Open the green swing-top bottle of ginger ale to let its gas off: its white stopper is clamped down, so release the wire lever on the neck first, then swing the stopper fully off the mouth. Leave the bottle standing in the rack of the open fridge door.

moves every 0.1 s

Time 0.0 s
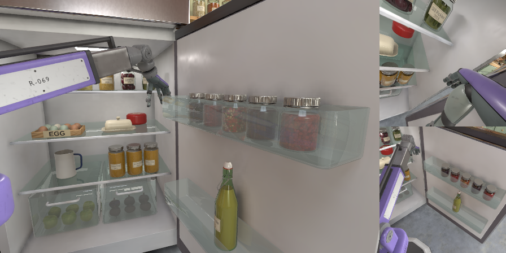C510 R461518491500600500544500590093t515490622i521603619m504605623r487605619l472601598e440475444

R500499499
Rm500499500
Ri498500500m500485501r500493502l500498501
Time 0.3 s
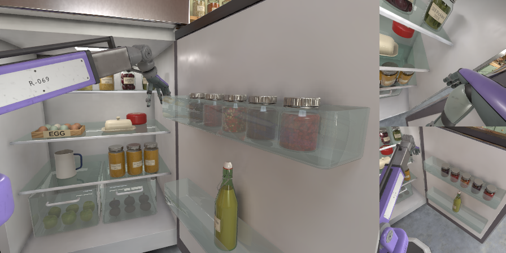C510 R461518491500600500544500590093t515490622i521603619m504604623r487605620l472601598e440475444

Ri496500500m500461494r500464501l501481507
Ri495500500m501442477r501442485l504457503
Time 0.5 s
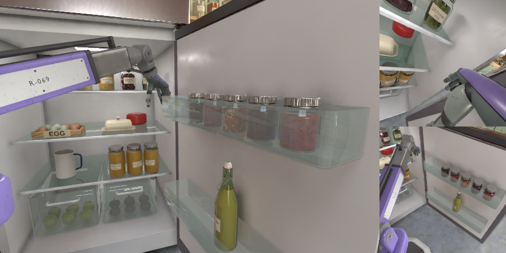C510 R461518491500600500544500590085t515490622i518603619m504577621r487583623l472590603e440475444

Rm502449466r503439464l509440482
Rm502471471r504462462l509452467
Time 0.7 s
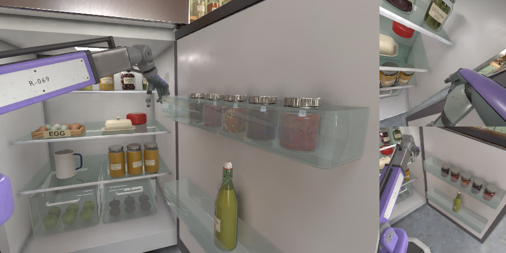C510 R461518491500600500544500590068t515490622i516603619m505542598r490540598l477547595e440475444

Rm501490484r503484472
Rm501497493r501496490l502495487
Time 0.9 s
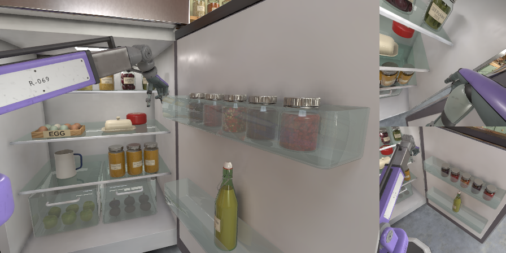C510 R461518491500600500544500590065t515490622i516603619m506537589r491532582l481534575e440475444

Rr500499494l502498494
R498504501504500499500t500504500i499497501
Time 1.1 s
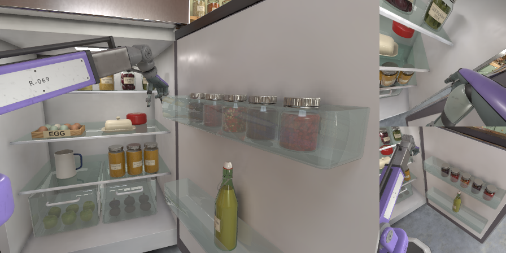C510 R461518491500600500544500590065t515490622i516603619m506536587r491532580l481533572e440475444

R494510503510499497500t500508500i499494502r500500497
R489520507518498495500t500510500i500491503
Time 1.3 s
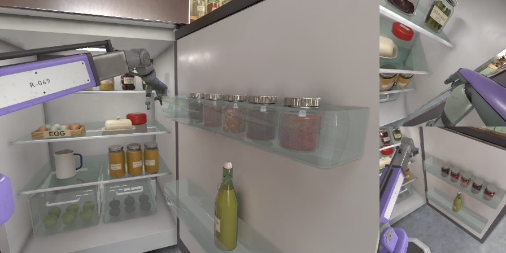C510 R460521493503600509543491590057t515496622i515599620m507536587r491532579l482532571e438478442

R485529511526499493500t500511500i500490503
R485535513530501493500t500511500i500490502
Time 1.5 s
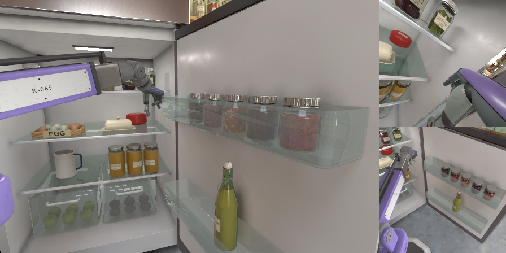C510 R457527496508596528542471586047t515502622i515592622m507536587r491532579l482532571e434489436

R486535512532503493500t500511500i500489502
R490535508531506493500t500510500i500489501
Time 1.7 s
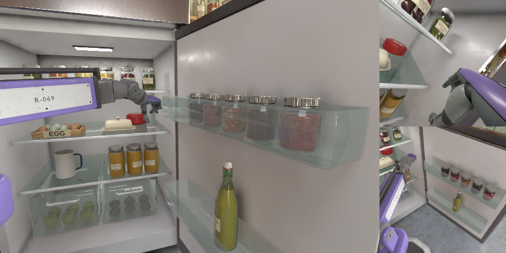C510 R454535500513586548542451576037t515509622i515586623m507536587r491532578l482532571e428503432

R494535503531509494500t500507500i500494501
R498534495530512496500t500506500i500496500
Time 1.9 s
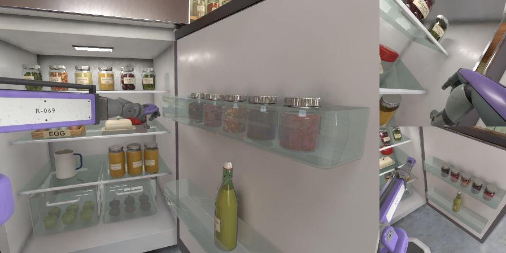C510 R454542501521573565544434561030t515513622i515582623m507536587r491532578l482532571e424517428

R503533486528516497500t500504500i500496500
R509531476526519499500t500497500i500496500
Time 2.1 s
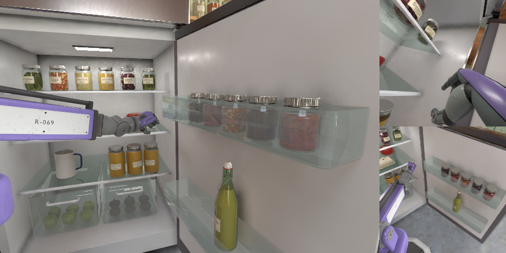C510 R455548497530559575549423541026t515516622i516579623m507536587r491532578l482532571e419531425

R515530468525521500500t501510498i501482498m500499497r500499496l501500497
R520526461523522502500t500499500i500499500m499500500r500500499l501500500
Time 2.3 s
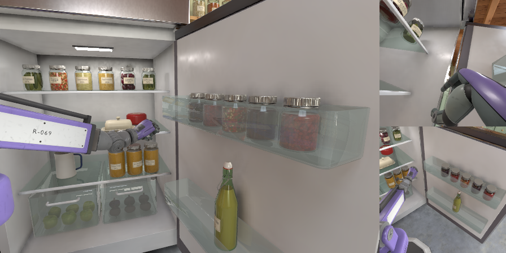C510 R458553491541546579554418519019t516519622i516570623m507536585r491531577l482532569e416543423

R524524455521524504500t500502500m500500501l500500501
R527521450520526505500r500500501
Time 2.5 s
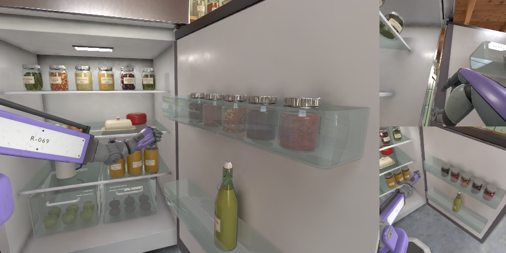C510 R463558481553536577558419497023t515518622i516576623m506536586r491532578l482532570e414552420

R529517447519526506500
R530514445518527507500
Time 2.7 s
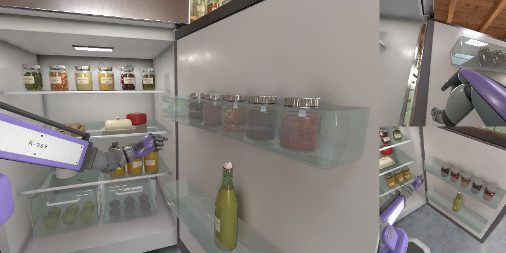C510 R470561469565528571559423476024t515518622i516577623m507536587r491531578l481532570e413558418

R531511444518527508500
R531508444518527509500
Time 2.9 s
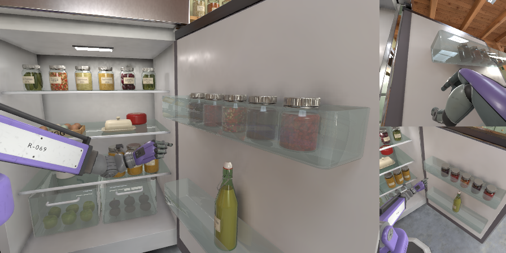C510 R476563457576523561557431455024t515518622i516577623m507536587r491531578l481532570e414560417

R531506445517526510500
R531505445518525511500
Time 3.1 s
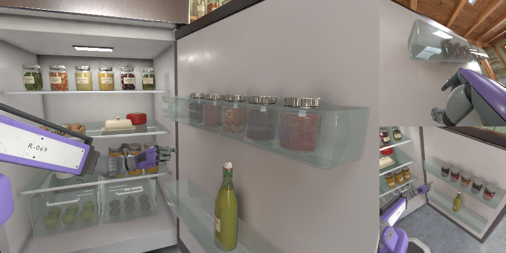C510 R483565445584523550552441438024t515518622i516577623m507536587r491531578l481532570e416560416

R531503444519525511500
R530501445519525511500
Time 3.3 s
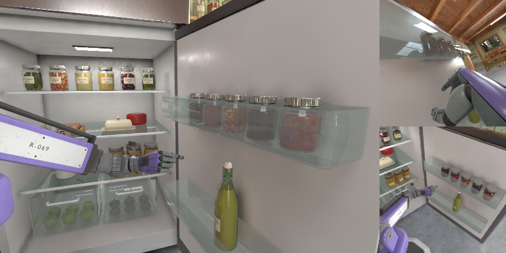C510 R489566432590523538544455422024t515518622i516577623m507536587r491531578l481532570e419559415

R529501447519524511500
R529501446520524511500
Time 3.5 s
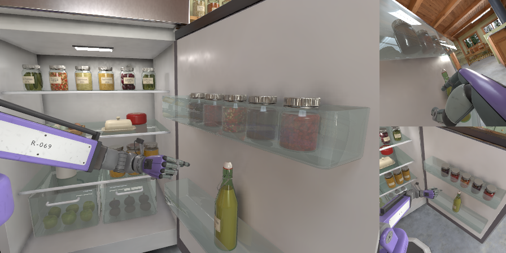C510 R495566421593526526533469411024t515518622i516577623m507536587r491531578l481532570e424555413

R530501444520524511500
R529501447519522510500
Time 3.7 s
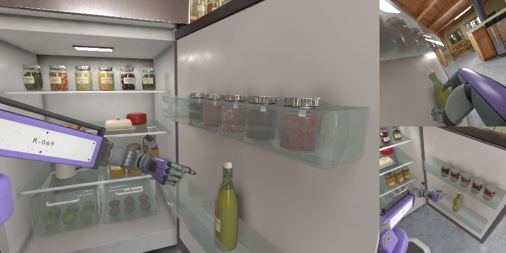C510 R501567409594530514520484403024t515518622i516577623m507536587r491531578l481532570e431551411

R525501454515519509500
R520501463511514507500
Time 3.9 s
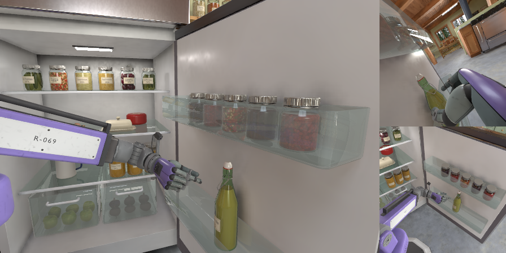C510 R505568399594535506508495400024t515518622i516577623m507536587r491531578l481532570e437547407

R515501473507510504500
R510500484504506502500
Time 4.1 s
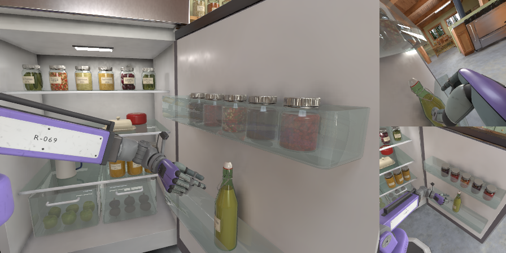C510 R508569394593537502502499400024t515518622i516577623m507536587r491531578l481532570e442545405

R505499493502503501500
hold
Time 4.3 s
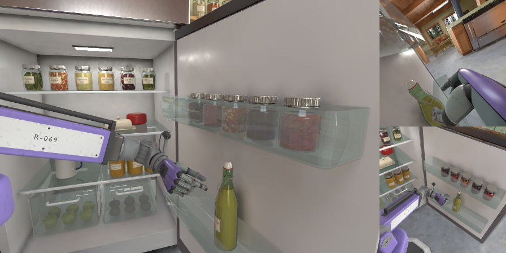C510 R508568393593538501501500400024t515518622i516577623m507536587r491531578l481532570e443544404

hold
R501500500
R509501499500499501500
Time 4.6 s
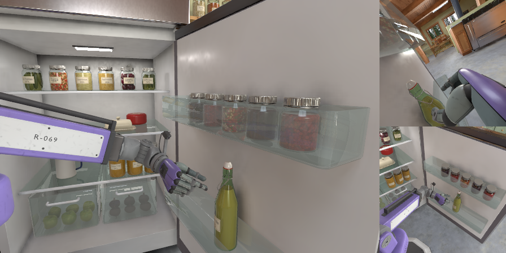C510 R508568393593538501501500400024t515518622i516577623m507536587r491531578l481532570e443544404

R517502498
R521503497500498502500
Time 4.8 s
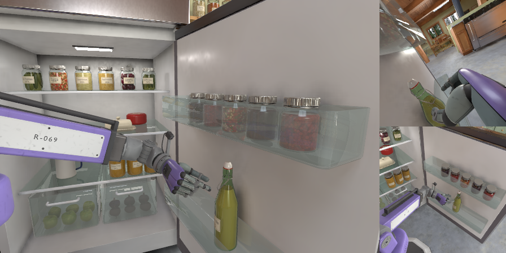C510 R512569393592538501502500400024t515518622i516577623m507536587r491531578l481532570e446545404

R520503496500498502500
R516502497500498501500
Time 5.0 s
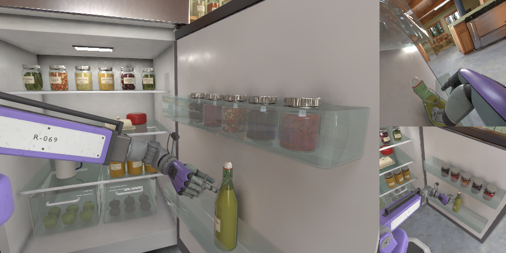C510 R516570392592540503503500400024t515518622i516577623m507536587r491531578l481532570e450545403

R512501498500499501500
R506500499
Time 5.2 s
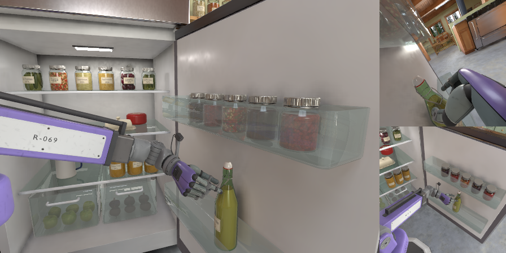C510 R519570392591541504504500400024t515518622i516577623m507536587r491531578l481532570e452545402

hold
hold
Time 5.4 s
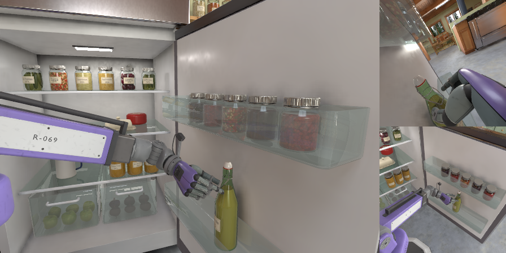C510 R519570392591541504504500400024t515518622i516577623m507536587r491531578l481532570e453545402

hold
R501499500t500504500i500497500
Rt500505500i500495500
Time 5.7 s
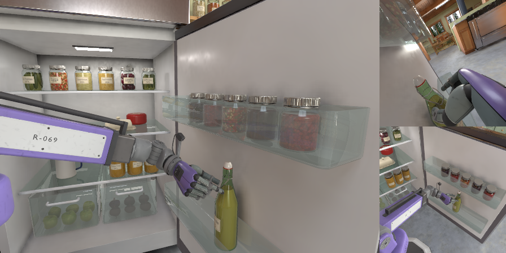C510 R519570392591541504504500400023t515519622i516577623m507536587r491531578l481532570e453545402

R501500500t500505500i500495500
Rt499504500i499494500
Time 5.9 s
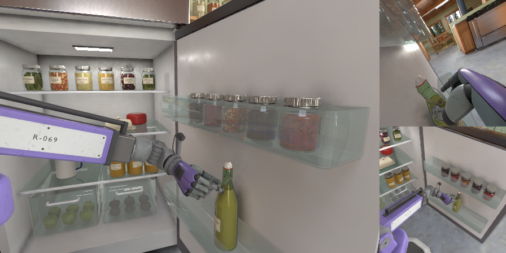C510 R520570392591541504504500400017t515522622i516573623m507536587r491531578l481532570e453545402

Rt499504500i499494500
Rt500504500i500494500
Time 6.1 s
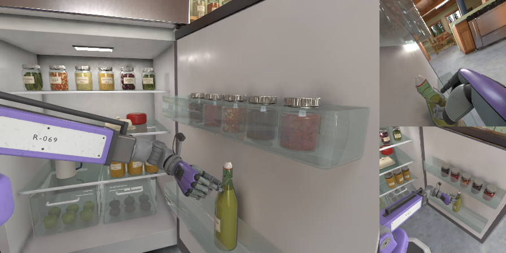C510 R520570392591541504504500400013t515524622i515569623m507536587r491531578l481532570e453545402

Rt500504500i501494499
R500500500500500499500t500504500i501495499
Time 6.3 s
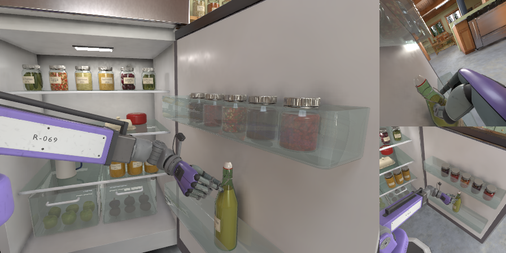C510 R520570392591541504504500400010t515526622i515566623m507536587r491531578l481532570e453545402

R500500500500500498500t500501500i500499500
Rt501512496i501489498m500499498r500499498l501500499
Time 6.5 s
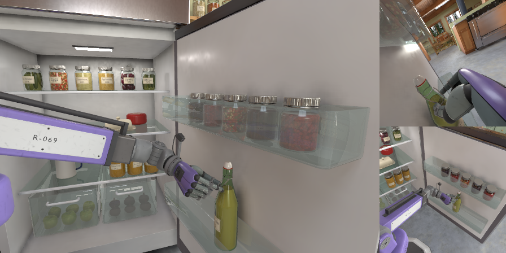C510 R520570392592540504504500400009t515527622i515566623m507536587r491531578l481532570e453546402

R499500500500500499500t503523491i504477493m500498496r500499496l502499496
R500501500500500499500t504530486i506468488m500498496
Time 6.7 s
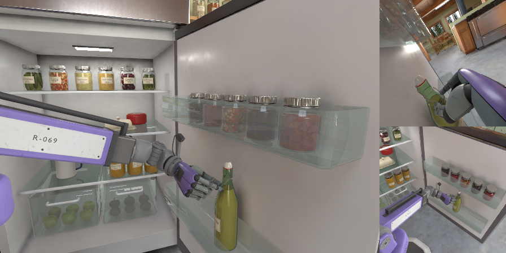C510 R520571392592539504504500400006t515529622i516564623m507535585r491531577l482531569e453546403

R500500499500500498500t504529487m500498496r500499496l502500496
Rt504530486i505468487m500498496r500499496l502500496
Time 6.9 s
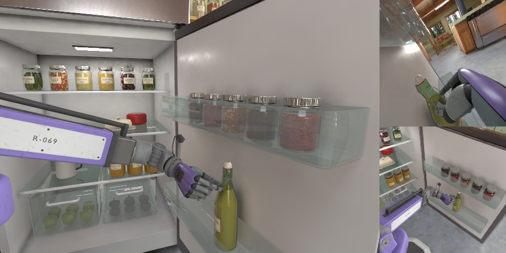C510 R520571392592538504504500400003t514530621i516563622m507534583r492530575l483531566e453547402

R499499500500500498500t506530486m500498496r500499496l501500496
Ri506468487m500499496r500499496l501499496
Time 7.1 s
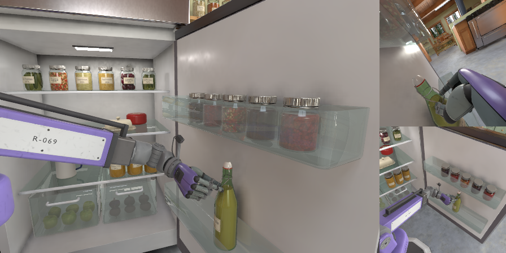C510 R520571392593537504504500400002t514530621i516563622m507533580r492530572l483531563e453547402

R499499500500500499500t506531485i506467486m500499496r500499496l501499496
R499499500500500499500m500499496r500499496
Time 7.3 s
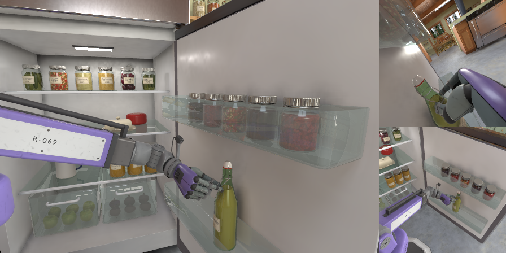C510 R520571392593536504504500400002t514530621i516562622m507532578r492529570l484530561e452548403

R500500500500500498500m500499496r500499496l500500498
Rm500500496r500499496
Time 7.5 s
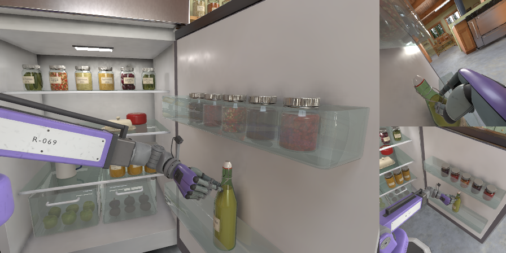C510 R520571392594535504504500400001t514530621i516562622m507531575r492528568l484530559e452548403

hold
Rt506531485m500500497r500500497l500501499
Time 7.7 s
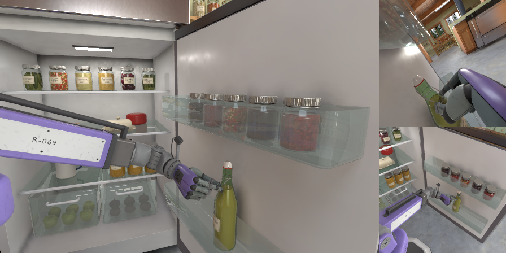C510 R520571392594535504504500400002t514530621i516562622m507532573r492528567l483530558e452548403

hold
Rm500501498
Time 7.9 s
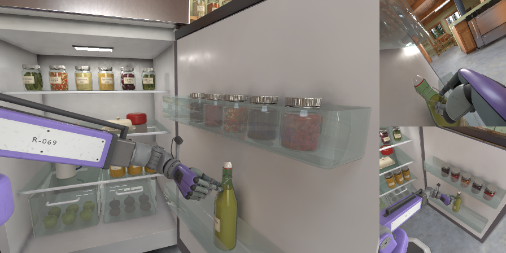C510 R520571392594535504504500400002t514530621i516562622m507532572r492528566l483531557e452548403

Rm500501498r500501498
hold
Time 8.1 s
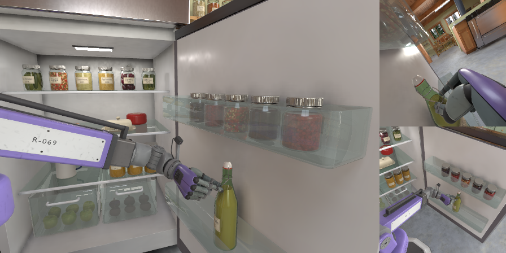C510 R520571392594535504504500400002t514530621i516562622m507532571r492528565l483531557e452548403

R499498499
hold
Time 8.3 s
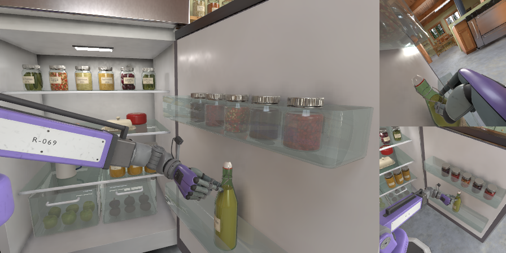C510 R520571392594535504504500400002t514530621i516562622m507533570r492529565l483531557e452548403

hold
hold
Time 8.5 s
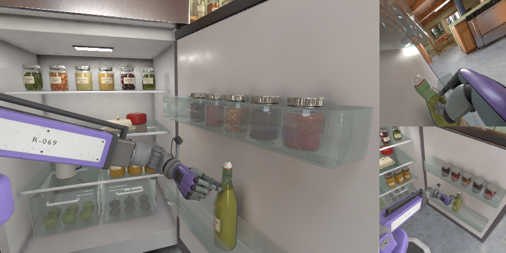C510 R520571392594535504504500400002t514530621i516562622m507533570r492529565l483531557e452548402

Ri506468487m499500507r499501509l502500506
Rm499503510r499502510l501501508
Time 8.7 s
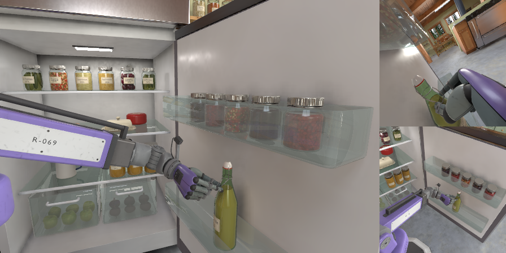C510 R520571392594535504504500400002t514530621i516562622m507533571r492529567l483531558e452548402

Rm499503510r498502510l499501508
Rm500504510r498504510l499502508
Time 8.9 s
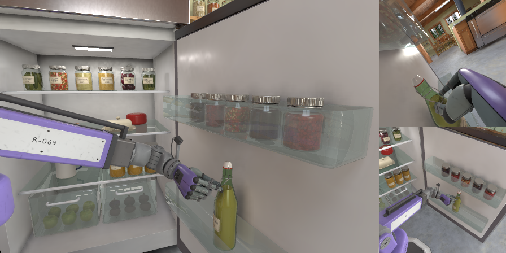C510 R520571392594535504504500400003t514530621i516562622m506535579r491530574l483531564e452548402

Rm500505510r498504510l499502508
Rm500506510r498505510l499503508
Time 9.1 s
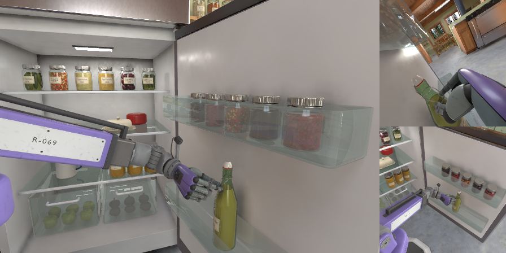C510 R520571392594535504504500400004t514530621i516562622m506537585r490533581l483533569e452548402

Rm499505508r499506510l499504508
Rm499503506r500507509l499504508
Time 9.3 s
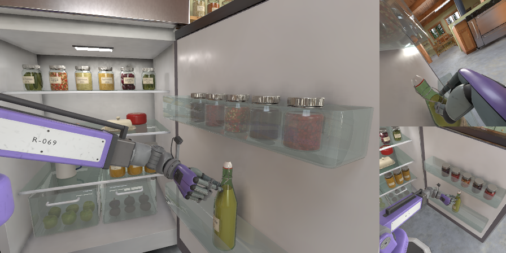C510 R520571392594535504504500400006t514530621i516562622m506541591r489536587l482535574e452548402

Rm500501505r500507509l499505508
Rm500501505r500508509l499506508
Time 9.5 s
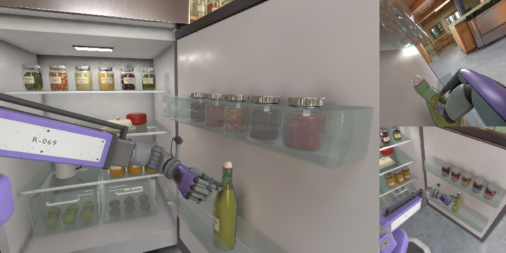C510 R520571392594535504504500400007t514530621i516562622m505542594r489541593l481537579e452548402

Rm500501504r500509508l499506507
hold
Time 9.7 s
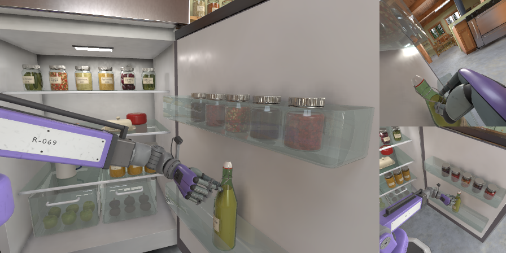C510 R520571392594535504504500400007t514530621i516562622m505542597r489546599l481541584e452548402

Rm500499503r500507506l496504505
Rm500496501r500495501l502496500
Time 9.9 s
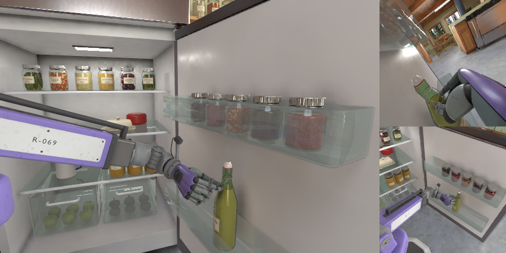C510 R520571392594535504504500400007t514530621i516562622m505542598r489550602l479543586e452548402

Rm500501505r500509506l500499502
Rm500503506r500511506l497504505
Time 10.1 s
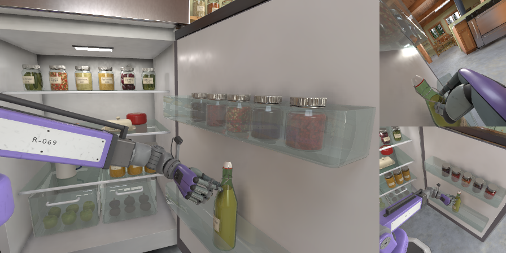C510 R520571392594535504504500400006t514530621i516562622m505541600r488549604l480541587e452548402

Rm500505506r500511506l496507506
Rm500504505r501511505l497508506
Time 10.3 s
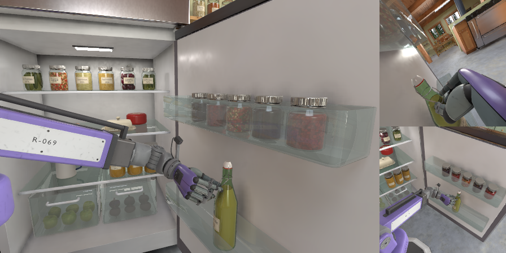C510 R520571392594535504504500400008t514530621i516562622m505544605r488559608l477546592e452548402

Rm499503505r500509504l497509505
Rm500502504r500508504l498509505
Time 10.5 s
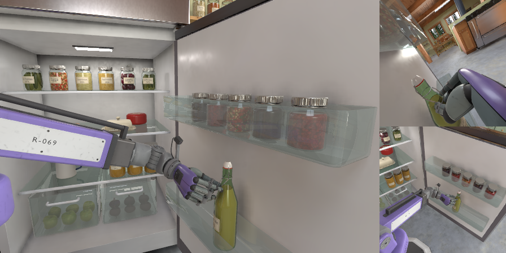C510 R520571392594535504504500400009t514530621i516562622m505546607r489565611l475550595e452548402

Rm500502504r500505503l499510504
Rm500503505r500504503l499511503
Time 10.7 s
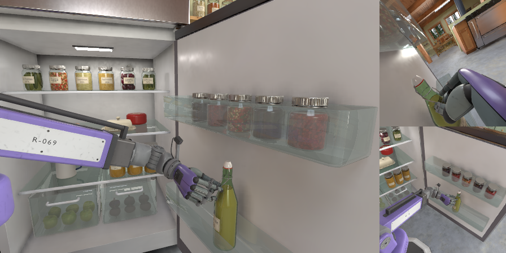C510 R520571392594535504504500400009t514530622i516561622m505545607r488569614l474556598e452548402

Rm499504505r500504502l500511503
hold
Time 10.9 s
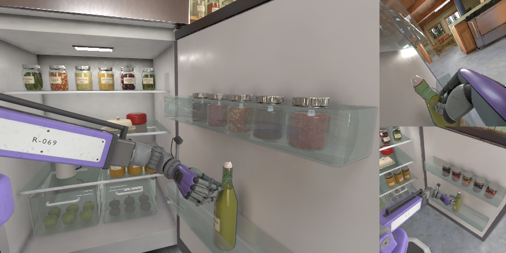C510 R520571392594535504504500400009t514529622i516561622m505545608r488571615l474564600e452548402

hold
hold
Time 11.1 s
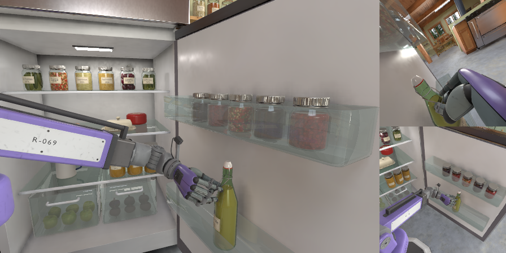C510 R520571392594535504504500400009t514529622i516561622m505544608r488573615l474567601e452548402

R499499500501500495500
R499499500501500490500
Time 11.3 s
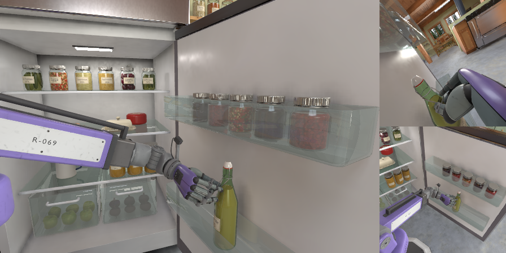C510 R520571392594533504504500400009t514529622i516561622m505544608r488573615l474567601e452549402

R499500500500499487500
R499500500500499488500
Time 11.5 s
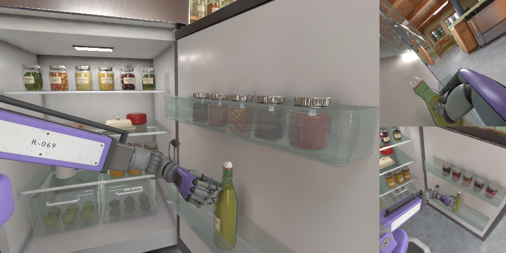C510 R520571392597524504504500400009t514529622i516561622m505544607r488573615l474567601e451553402

R499500500501500492500m500506506r500504502l502508501
Rm500508507
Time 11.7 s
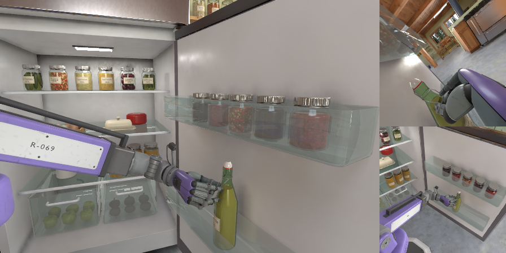C510 R520571392598518505505500400009t513529622i516561622m505544607r488574616l474569601e451555402

Rm500510507r500504502l502507501
R499498499m501512508r500504502l500505501
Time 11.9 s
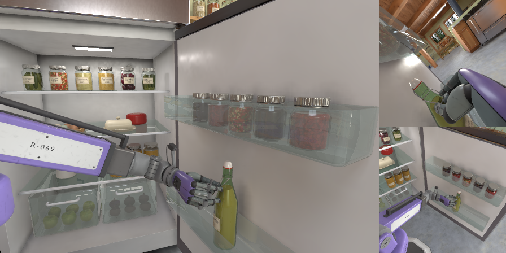C510 R520571392598517504504500400009t513529622i516561622m505545608r488577617l476575602e451556403

Rm500512508r500504502l500505501
Rr500504501l499505500
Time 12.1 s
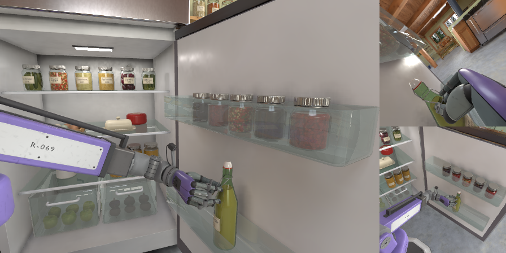C510 R519571392598517504504500400009t513529622i516561622m505545608r488579619l476578603e451555402

hold
R500497499
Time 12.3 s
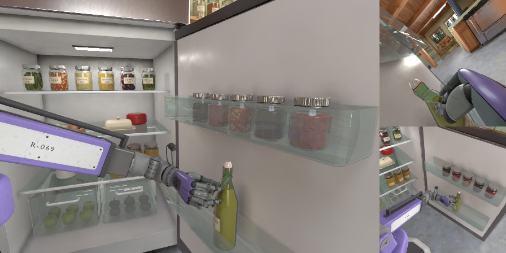C510 R519571392598517504504500400009t513529622i516561622m505545607r488581619l475580602e451555402

hold
hold
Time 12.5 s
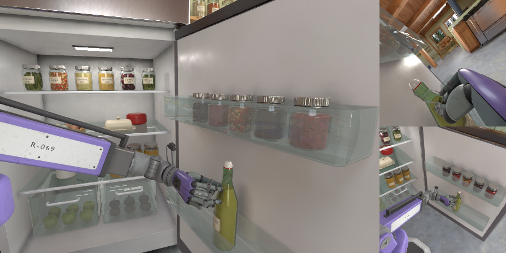C510 R520571391598518504504500400009t513529622i516561622m505545607r488582619l475581602e451555402

hold
Rr500503501l500502501
hold
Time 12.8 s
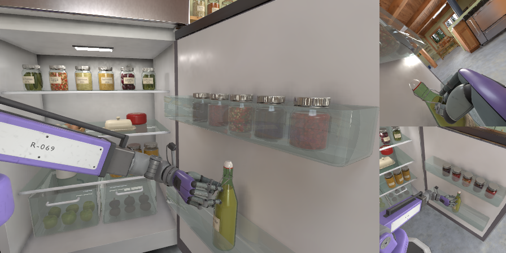C510 R520571391598517504504500400009t513529622i516561622m505545607r488583619l475582602e451555402

Rr500503501l500503500
Rr500504501l500504500
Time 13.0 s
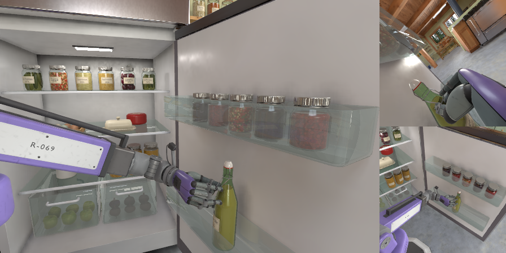C510 R519571391598517504504500400009t513529622i516561622m505545607r488585620l475584603e451555402

Rr500504501l500504500
Rr500504501l500504500
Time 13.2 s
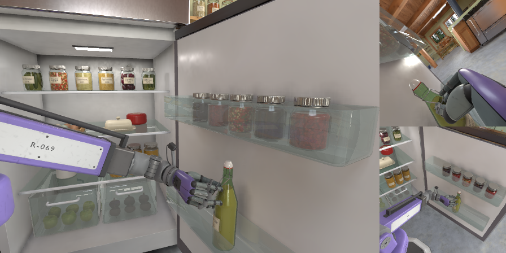C510 R519571391598517504504500400009t513529622i516561622m505545607r488589621l475587603e451555402

Rr500504500l499504499
hold
hold
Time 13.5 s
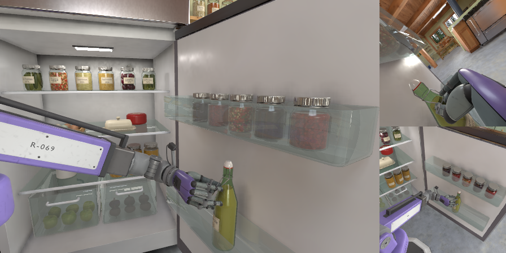C510 R519571391598517504504500400009t513529622i516561622m505545607r488592621l474590602e451555402

R499499500500500497500
R499500500500500494500
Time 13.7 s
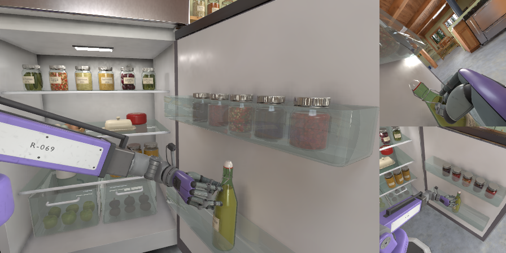C510 R519571392599515504504500400009t513529621i516561622m505545607r488592621l474590602e451556402

R499500500500500492500
R499500499500500493500
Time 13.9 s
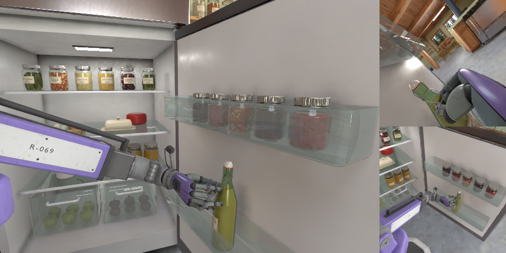C510 R519571392599510504504500400011t513530621i516560622m505552612r488592621l474590602e451558402

R500499499500500494500m500511506r500503500l500501500
R500499499500500495500m500513506
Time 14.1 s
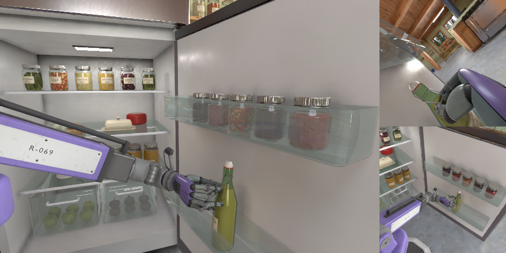C510 R519571391600506505505500400012t513530621i516560622m505553613r488593621l474591602e451560402

R500499500500500496500r500503500l500501500
Rm500513506r500503500l500502500
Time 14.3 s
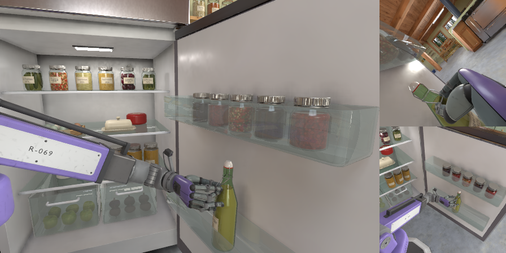C510 R519571392600504505505500400016t513530621i516560622m505563617r488595621l473591602e451561402

Rm500506504r500503500
Rm500500502r500503500l500502500
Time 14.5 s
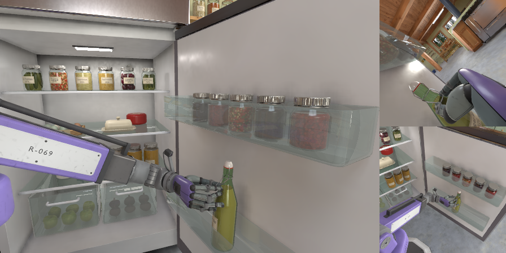C510 R519571392600504505505500400018t514530621i516560622m505567620r488597621l473593602e451561403

R499498499
hold
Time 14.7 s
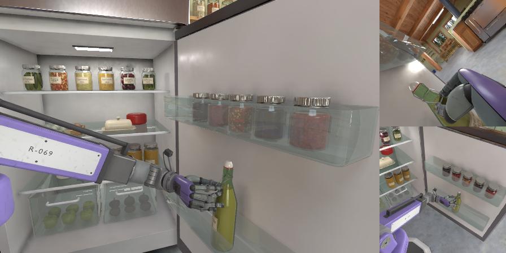C510 R519571391600504505505500400018t513530621i516559622m505566620r488599621l473594602e451561403

Rm499494501r500504499l499505498
hold
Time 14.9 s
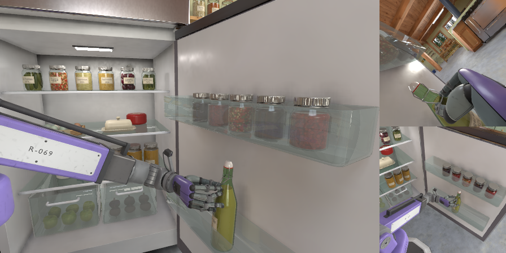C510 R519571391600504505505500400018t513529621i516559622m504565622r488601620l473596601e451561402

R500498500m498493501r500504499l499505498
Rm498493500l499504498
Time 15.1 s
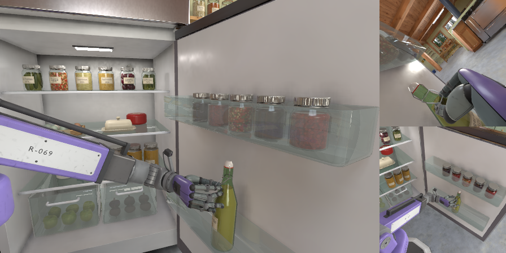C510 R519571391600504504505500400017t514529621i516558621m503565623r488603620l472599600e451561402

Ri505472488m498493500r500502500
Rm500493500r500502500
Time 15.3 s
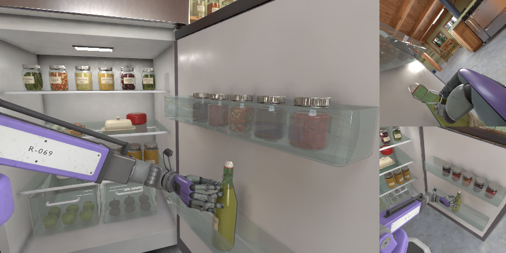C510 R519571391600503504504500400016t514530621i517557621m502564624r488604620l472601599e451561402

hold
hold
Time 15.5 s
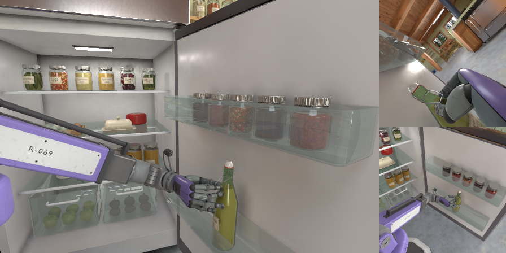C510 R519571391600503504505500400014t515530621i517556621m502563625r488605620l472601599e451561403

hold
hold
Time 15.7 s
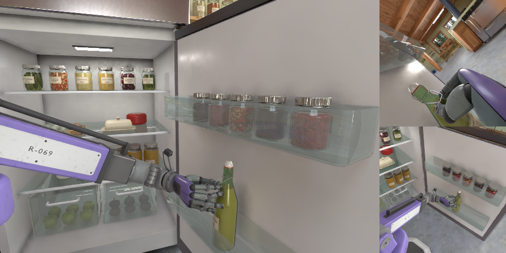C510 R519571391600504505505500400014t515530621i517555621m502563625r488605620l472601599e451561402

hold
Rm502500498
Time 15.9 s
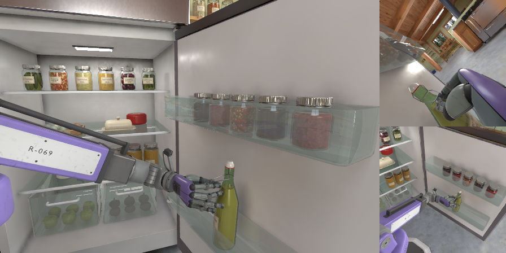C510 R519571391600503505505500400000t517540618i518549619m503560624r488605620l472601599e451561402

R501500500m503504499
R501501500m503504499r500501500
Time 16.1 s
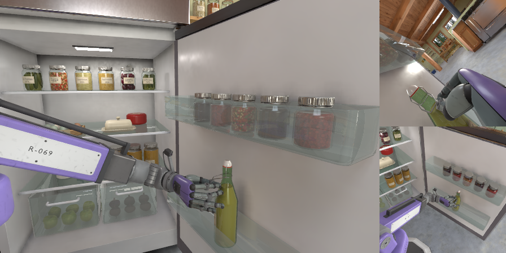C510 R519571392600503505505500400001t516540618i518549619m505563623r488605620l472601599e451561403

Rm500500499
hold
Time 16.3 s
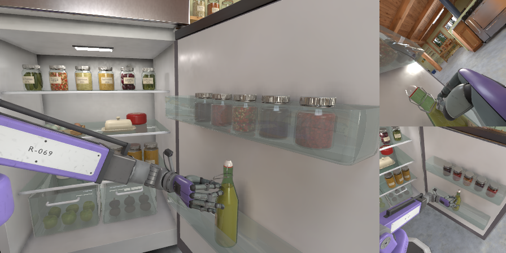C510 R519571392600503505505500400001t516540618i518549619m505563623r488606619l472601599e451562403

Rm499498500
Rr500501500
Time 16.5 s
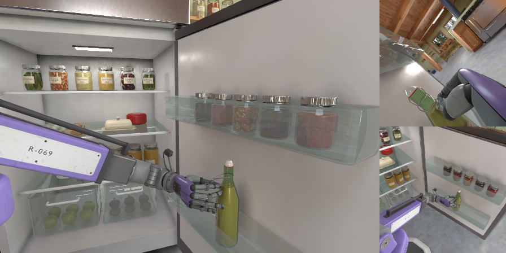C510 R519571392600503505505500400000t516540618i518549619m504562623r488606619l472601599e451562403

hold
hold
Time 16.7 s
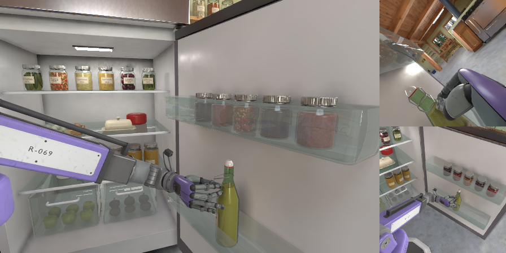C510 R519571392600503505505500400000t516540618i518549619m504562623r488607619l472601599e451562403

R497500505
R495500511500501501500
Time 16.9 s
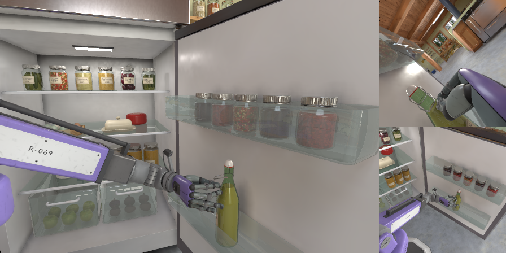C510 R519571393600503504504500400000t516540618i518549619m504562623r488607619l472601599e451562403

R496499512500504505500
R499496509501506509500
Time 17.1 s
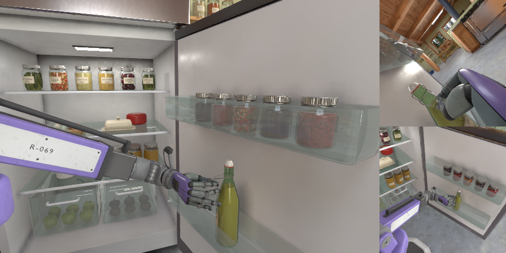C510 R518571395600508501501500400000t516540618i518549619m504562623r488607619l472601599e451561406

R500494508501508512500
R500492507500508512500
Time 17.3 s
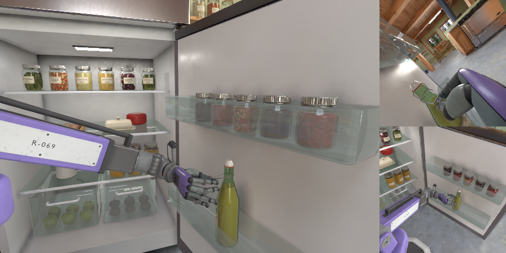C510 R518570397598517495495501400000t516540618i518549619m504562623r488607619l472601599e452556410

R499491505500505507500
R497489503
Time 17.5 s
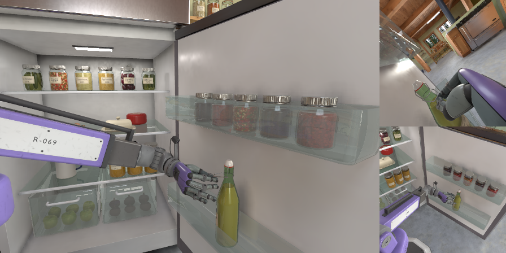C510 R518568397597521492492500400000t516540618i518549619m504562623r488607619l472601599e453553413

R496488501
R497488500
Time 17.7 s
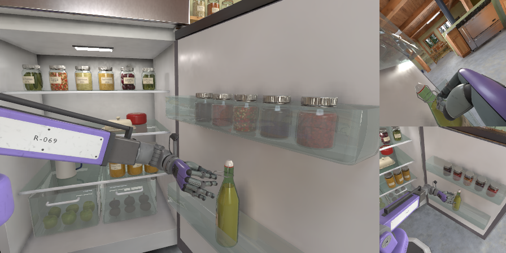C510 R517566398597521492492500400000t516540618i518549619m504562623r488607619l472601599e453551413

R495492501
R491496503498500500500
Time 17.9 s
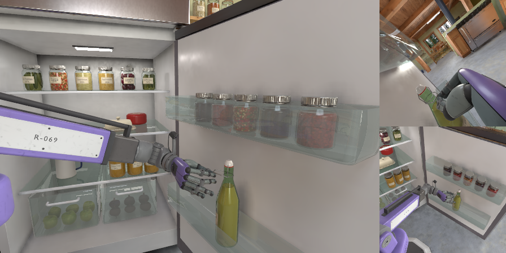C510 R516565398597521492492500400000t516541618i518549619m504562623r488607619l472601599e452549413

R489492504490498503500
R490486503482496506500
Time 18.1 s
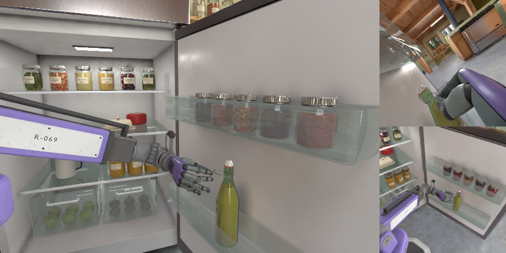C510 R513563399597523492494491401000t516541618i518549619m504562623r488607619l472601599e450549414

R493482501477495507500
R497482501476495507500
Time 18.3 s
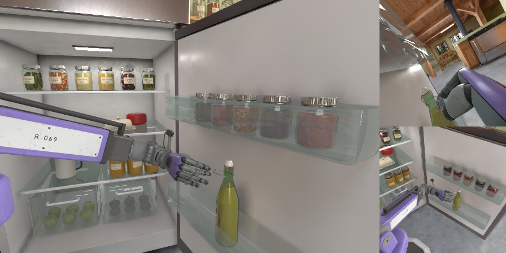C510 R512559399596527491499474404000t516541618i518549619m504562623r488607619l472601599e447548413

R502485499476495507500
R506489498476495507500
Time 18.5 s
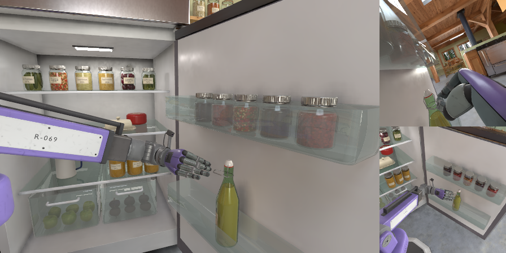C510 R513557399595531490504457410000t516541618i518549619m504562623r488607619l472601599e446547411

R509492498476495507500
R509494498477495506500
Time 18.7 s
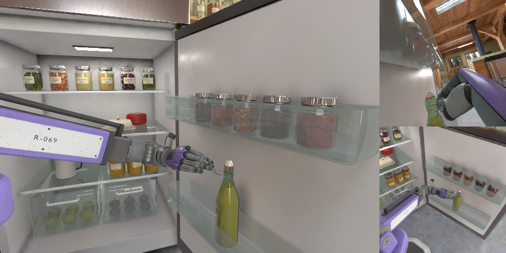C510 R514555399593534487510443419000t516541618i518549619m504562623r488607619l472601599e447548410

R508496498481495505500
R506497498487497504500
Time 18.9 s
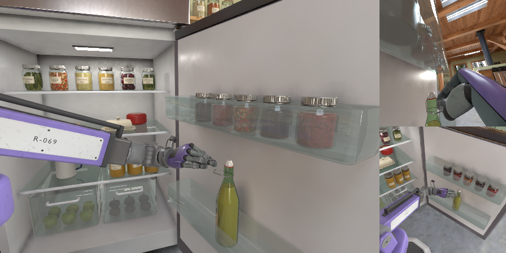C510 R516555398592535486514433427000t516541618i518549619m504562623r488607619l472601599e447549407

R503498499493498502500
hold
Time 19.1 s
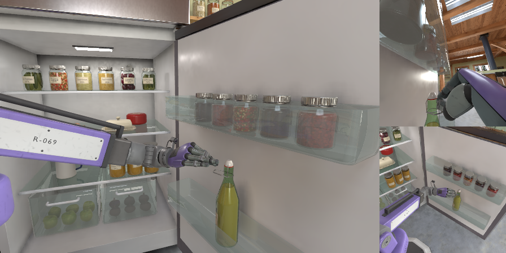C510 R516554398592536485516430430000t516541618i518549619m504562623r488607619l472601599e448549406

hold
hold
Rt496476504i502503501m500507499
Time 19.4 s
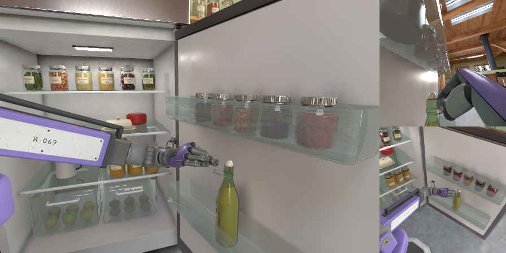C510 R516554398592536485516430430000t516541618i518549619m504562623r488607619l472601599e448549406

Rt495474503m500509501
Rt495473504m500515503
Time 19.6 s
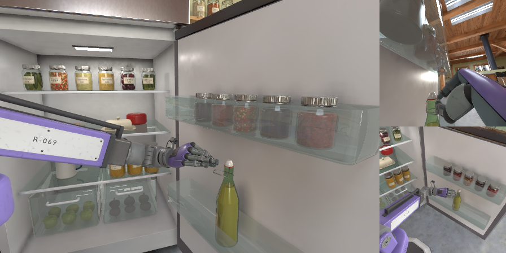C510 R516554398592536485516431430018t514526621i520550619m504567623r488607619l472601599e448549406

Rt496481502i501502501m500515503
Rt497484501m500515502
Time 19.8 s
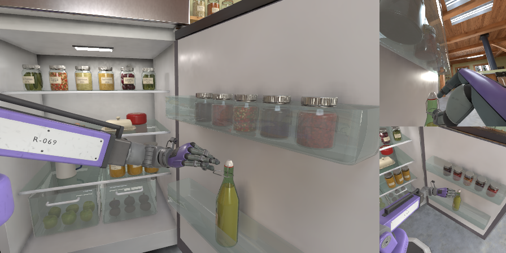C510 R516554398592536485516431430037t511512622i520552620m504577625r488607619l472601599e448549406

Rt498486500m500515501
Rt498487500m500514500
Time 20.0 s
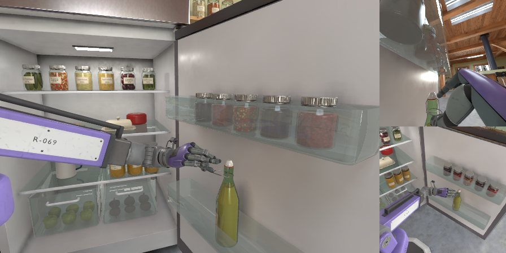C510 R516554398592536485516431430051t510503623i521552620m504586626r488607619l472601599e448549406

Rt498488499m500513499
Rm500511498
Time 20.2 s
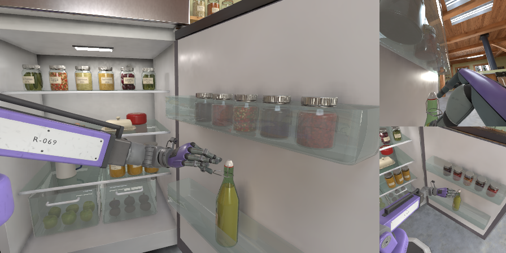C510 R516554398592536486516431430063t508495622i521552620m504594626r488607619l472601599e448549406

Rm500510497
Rm500507498
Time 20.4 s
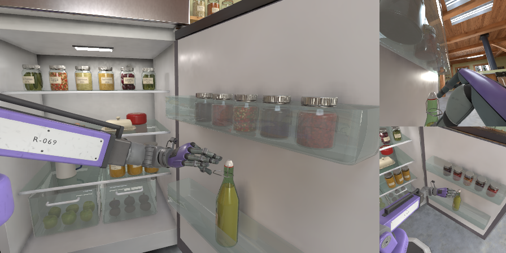C510 R516554398592536486516431430070t508492622i521552620m504601624r488607619l472601599e448549406

hold
R502499500
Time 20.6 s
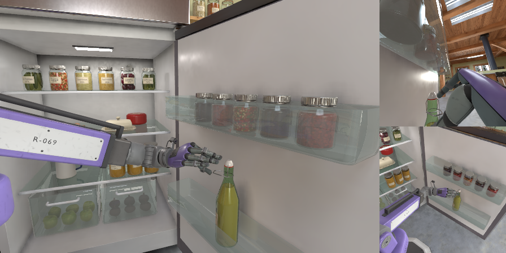C510 R516554398592536486516431430072t507491622i521552620m504604623r488607619l472601599e448549406

R512498497500501500500
R523497494501502501500
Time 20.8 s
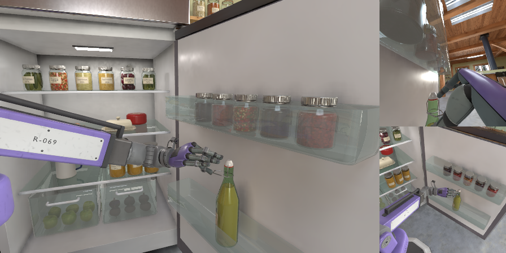C510 R518554398592536485516431430072t507491622i521552620m504605623r488607619l472601599e449549406

R529497492505502506500
R528497491510503511500
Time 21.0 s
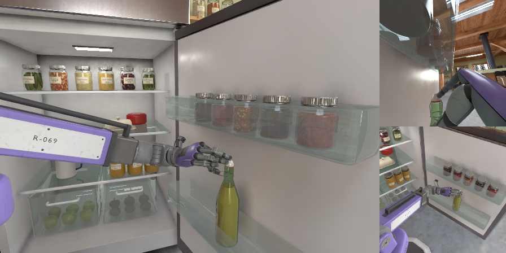C510 R524554396591539485517433428072t507491622i521552620m504605623r488607619l472601599e455547406

R524502492511504512500i501502501
R520507493510504511500i501505501
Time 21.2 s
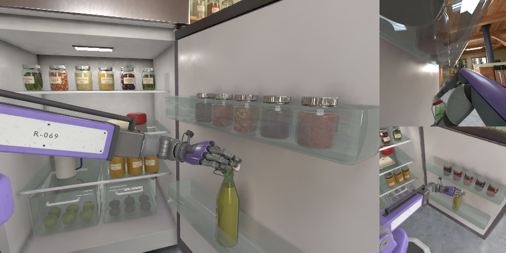C510 R530554394586548486520441422072t507491622i521552620m504605623r488607619l472601599e460542406

R515510495509504511500i501502501
R511511496508504510500i500499500
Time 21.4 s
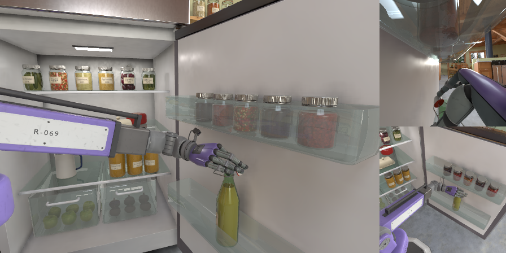C510 R533557393582556487522448417074t507491622i522555621m504605623r488607619l472601599e464539406

R507512497507503509500i499497499
R505512498506503508500
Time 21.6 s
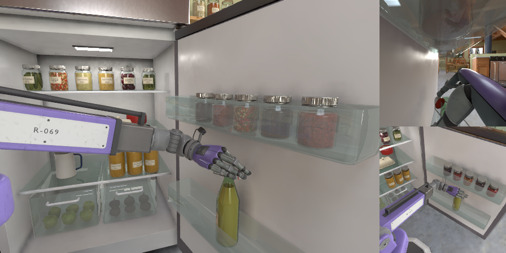C510 R535560393578562488523454414073t507491622i521555621m504605623r488607619l472601599e467538406

R503509499504503506500
R501507500503502504500i500497499
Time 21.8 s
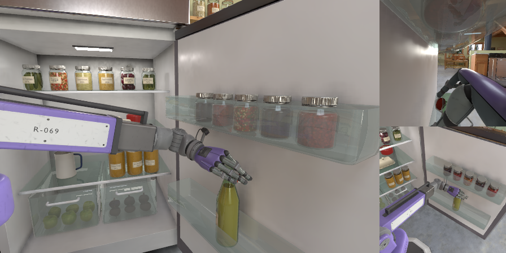C510 R535562393575566488523458412073t507491622i521553620m504605623r488607619l472601599e469537407

R500504499
hold
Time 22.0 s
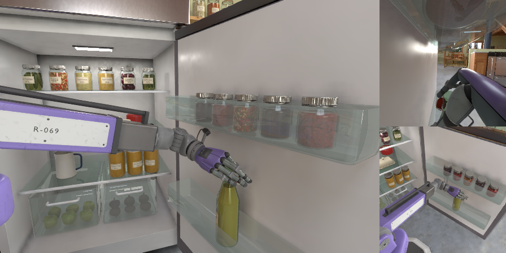C510 R535563392573567489524460412072t507491622i521552620m504605623r488607619l472601599e470538407

hold
Ri500501500
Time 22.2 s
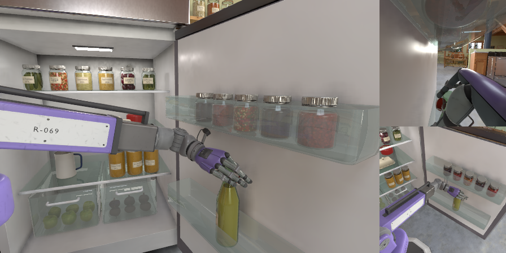C510 R535563392573567489524460412072t507491622i521551620m504605623r488607619l472601599e470538406

R499498500499500499500
R496490501496498495500
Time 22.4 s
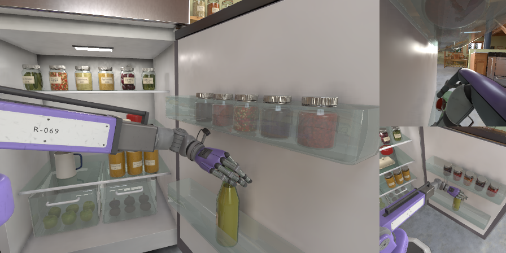C510 R535563392574566488523458412072t507491622i521552620m504605623r488607619l472601599e470538407

R493480502493496491500
R487476504490495488500
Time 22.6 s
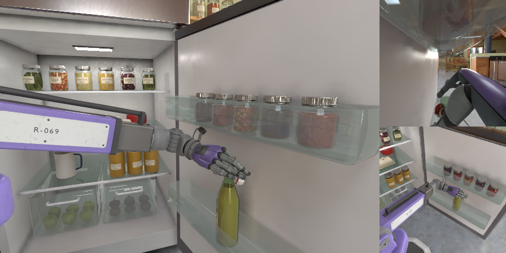C510 R533558393579560487523451416072t507491622i521552620m504605623r488607619l472601599e467538406

R480478507489494486500
R471485510488495485500
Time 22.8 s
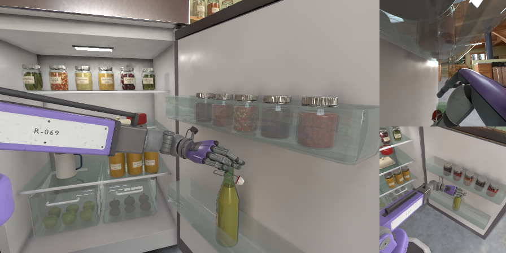C510 R529553394585550486521442421072t507491622i521552620m504605623r488607619l472601599e461539406

R465492512488496486500
R463497513491497489500
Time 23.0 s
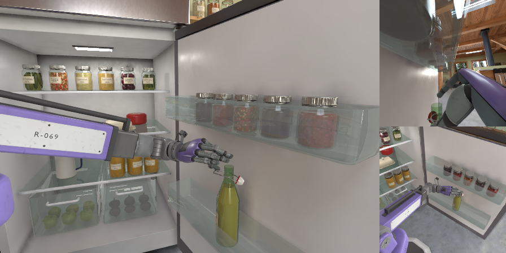C510 R521552397590541484517434427072t507491622i521552620m504605623r488607619l472601599e454543407

R464500513494498493500
R465504513497499496500
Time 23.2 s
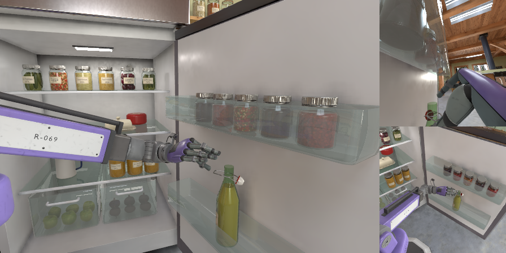C510 R514552400592536484515431429072t507491622i521552620m504605623r488607619l472601599e447546408

R467507512
R468509511
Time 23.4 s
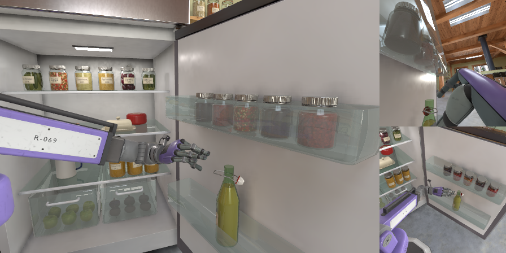C510 R507553402592535484515431430072t507491622i521552620m504605623r488607619l472601599e442548410

R468509511
R468509511
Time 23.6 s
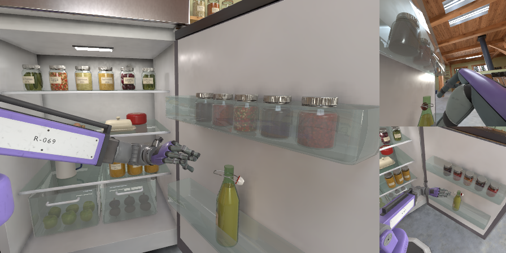C510 R501555405592535484515431430072t507491622i521552620m504605623r488607619l472601599e436549411

R468509511
R474508509
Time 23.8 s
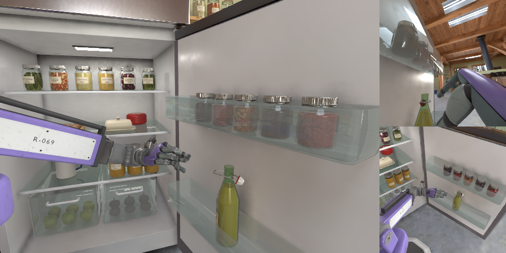C510 R494557407592535484515431429072t507491622i521552620m504605623r488607619l472601599e430550413

R481505506
R490503503
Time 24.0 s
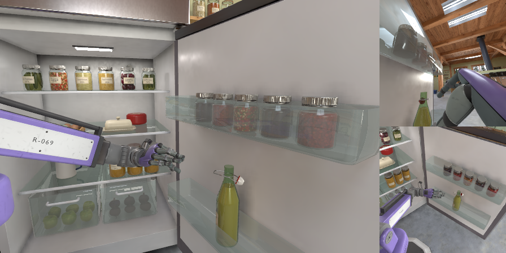C510 R491558408592535484515431430072t507491622i521552620m504605623r488607619l472601599e427551414

hold
R500500500
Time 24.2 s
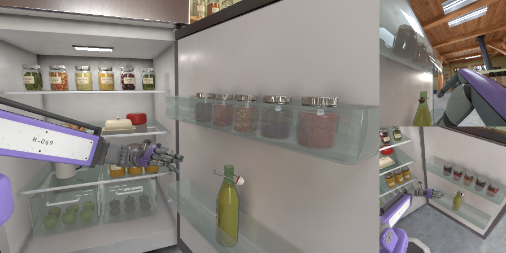C510 R490558408592536484515431429072t507491622i521552620m504605623r488607619l472601599e426551414

hold
hold
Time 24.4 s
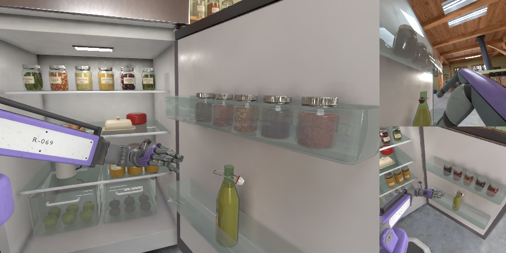C510 R490558408592536484515431429072t507491622i521552620m504605623r488607619l472601599e426551414

hold
hold
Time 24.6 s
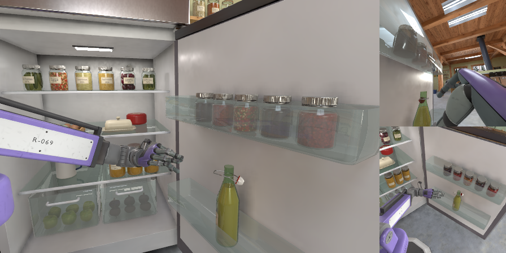C510 R490558408592536484515431429072t507491622i521552620m504605623r488607619l472601599e426551414

hold
hold
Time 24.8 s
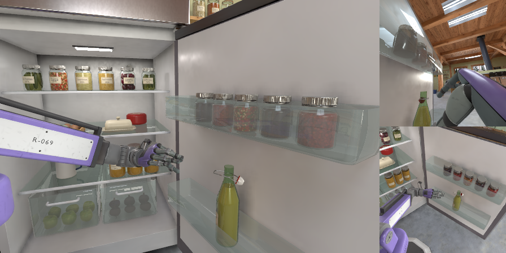C510 R490558408592536484515431429072t507491622i521552620m504605623r488607619l472601599e426551414

done
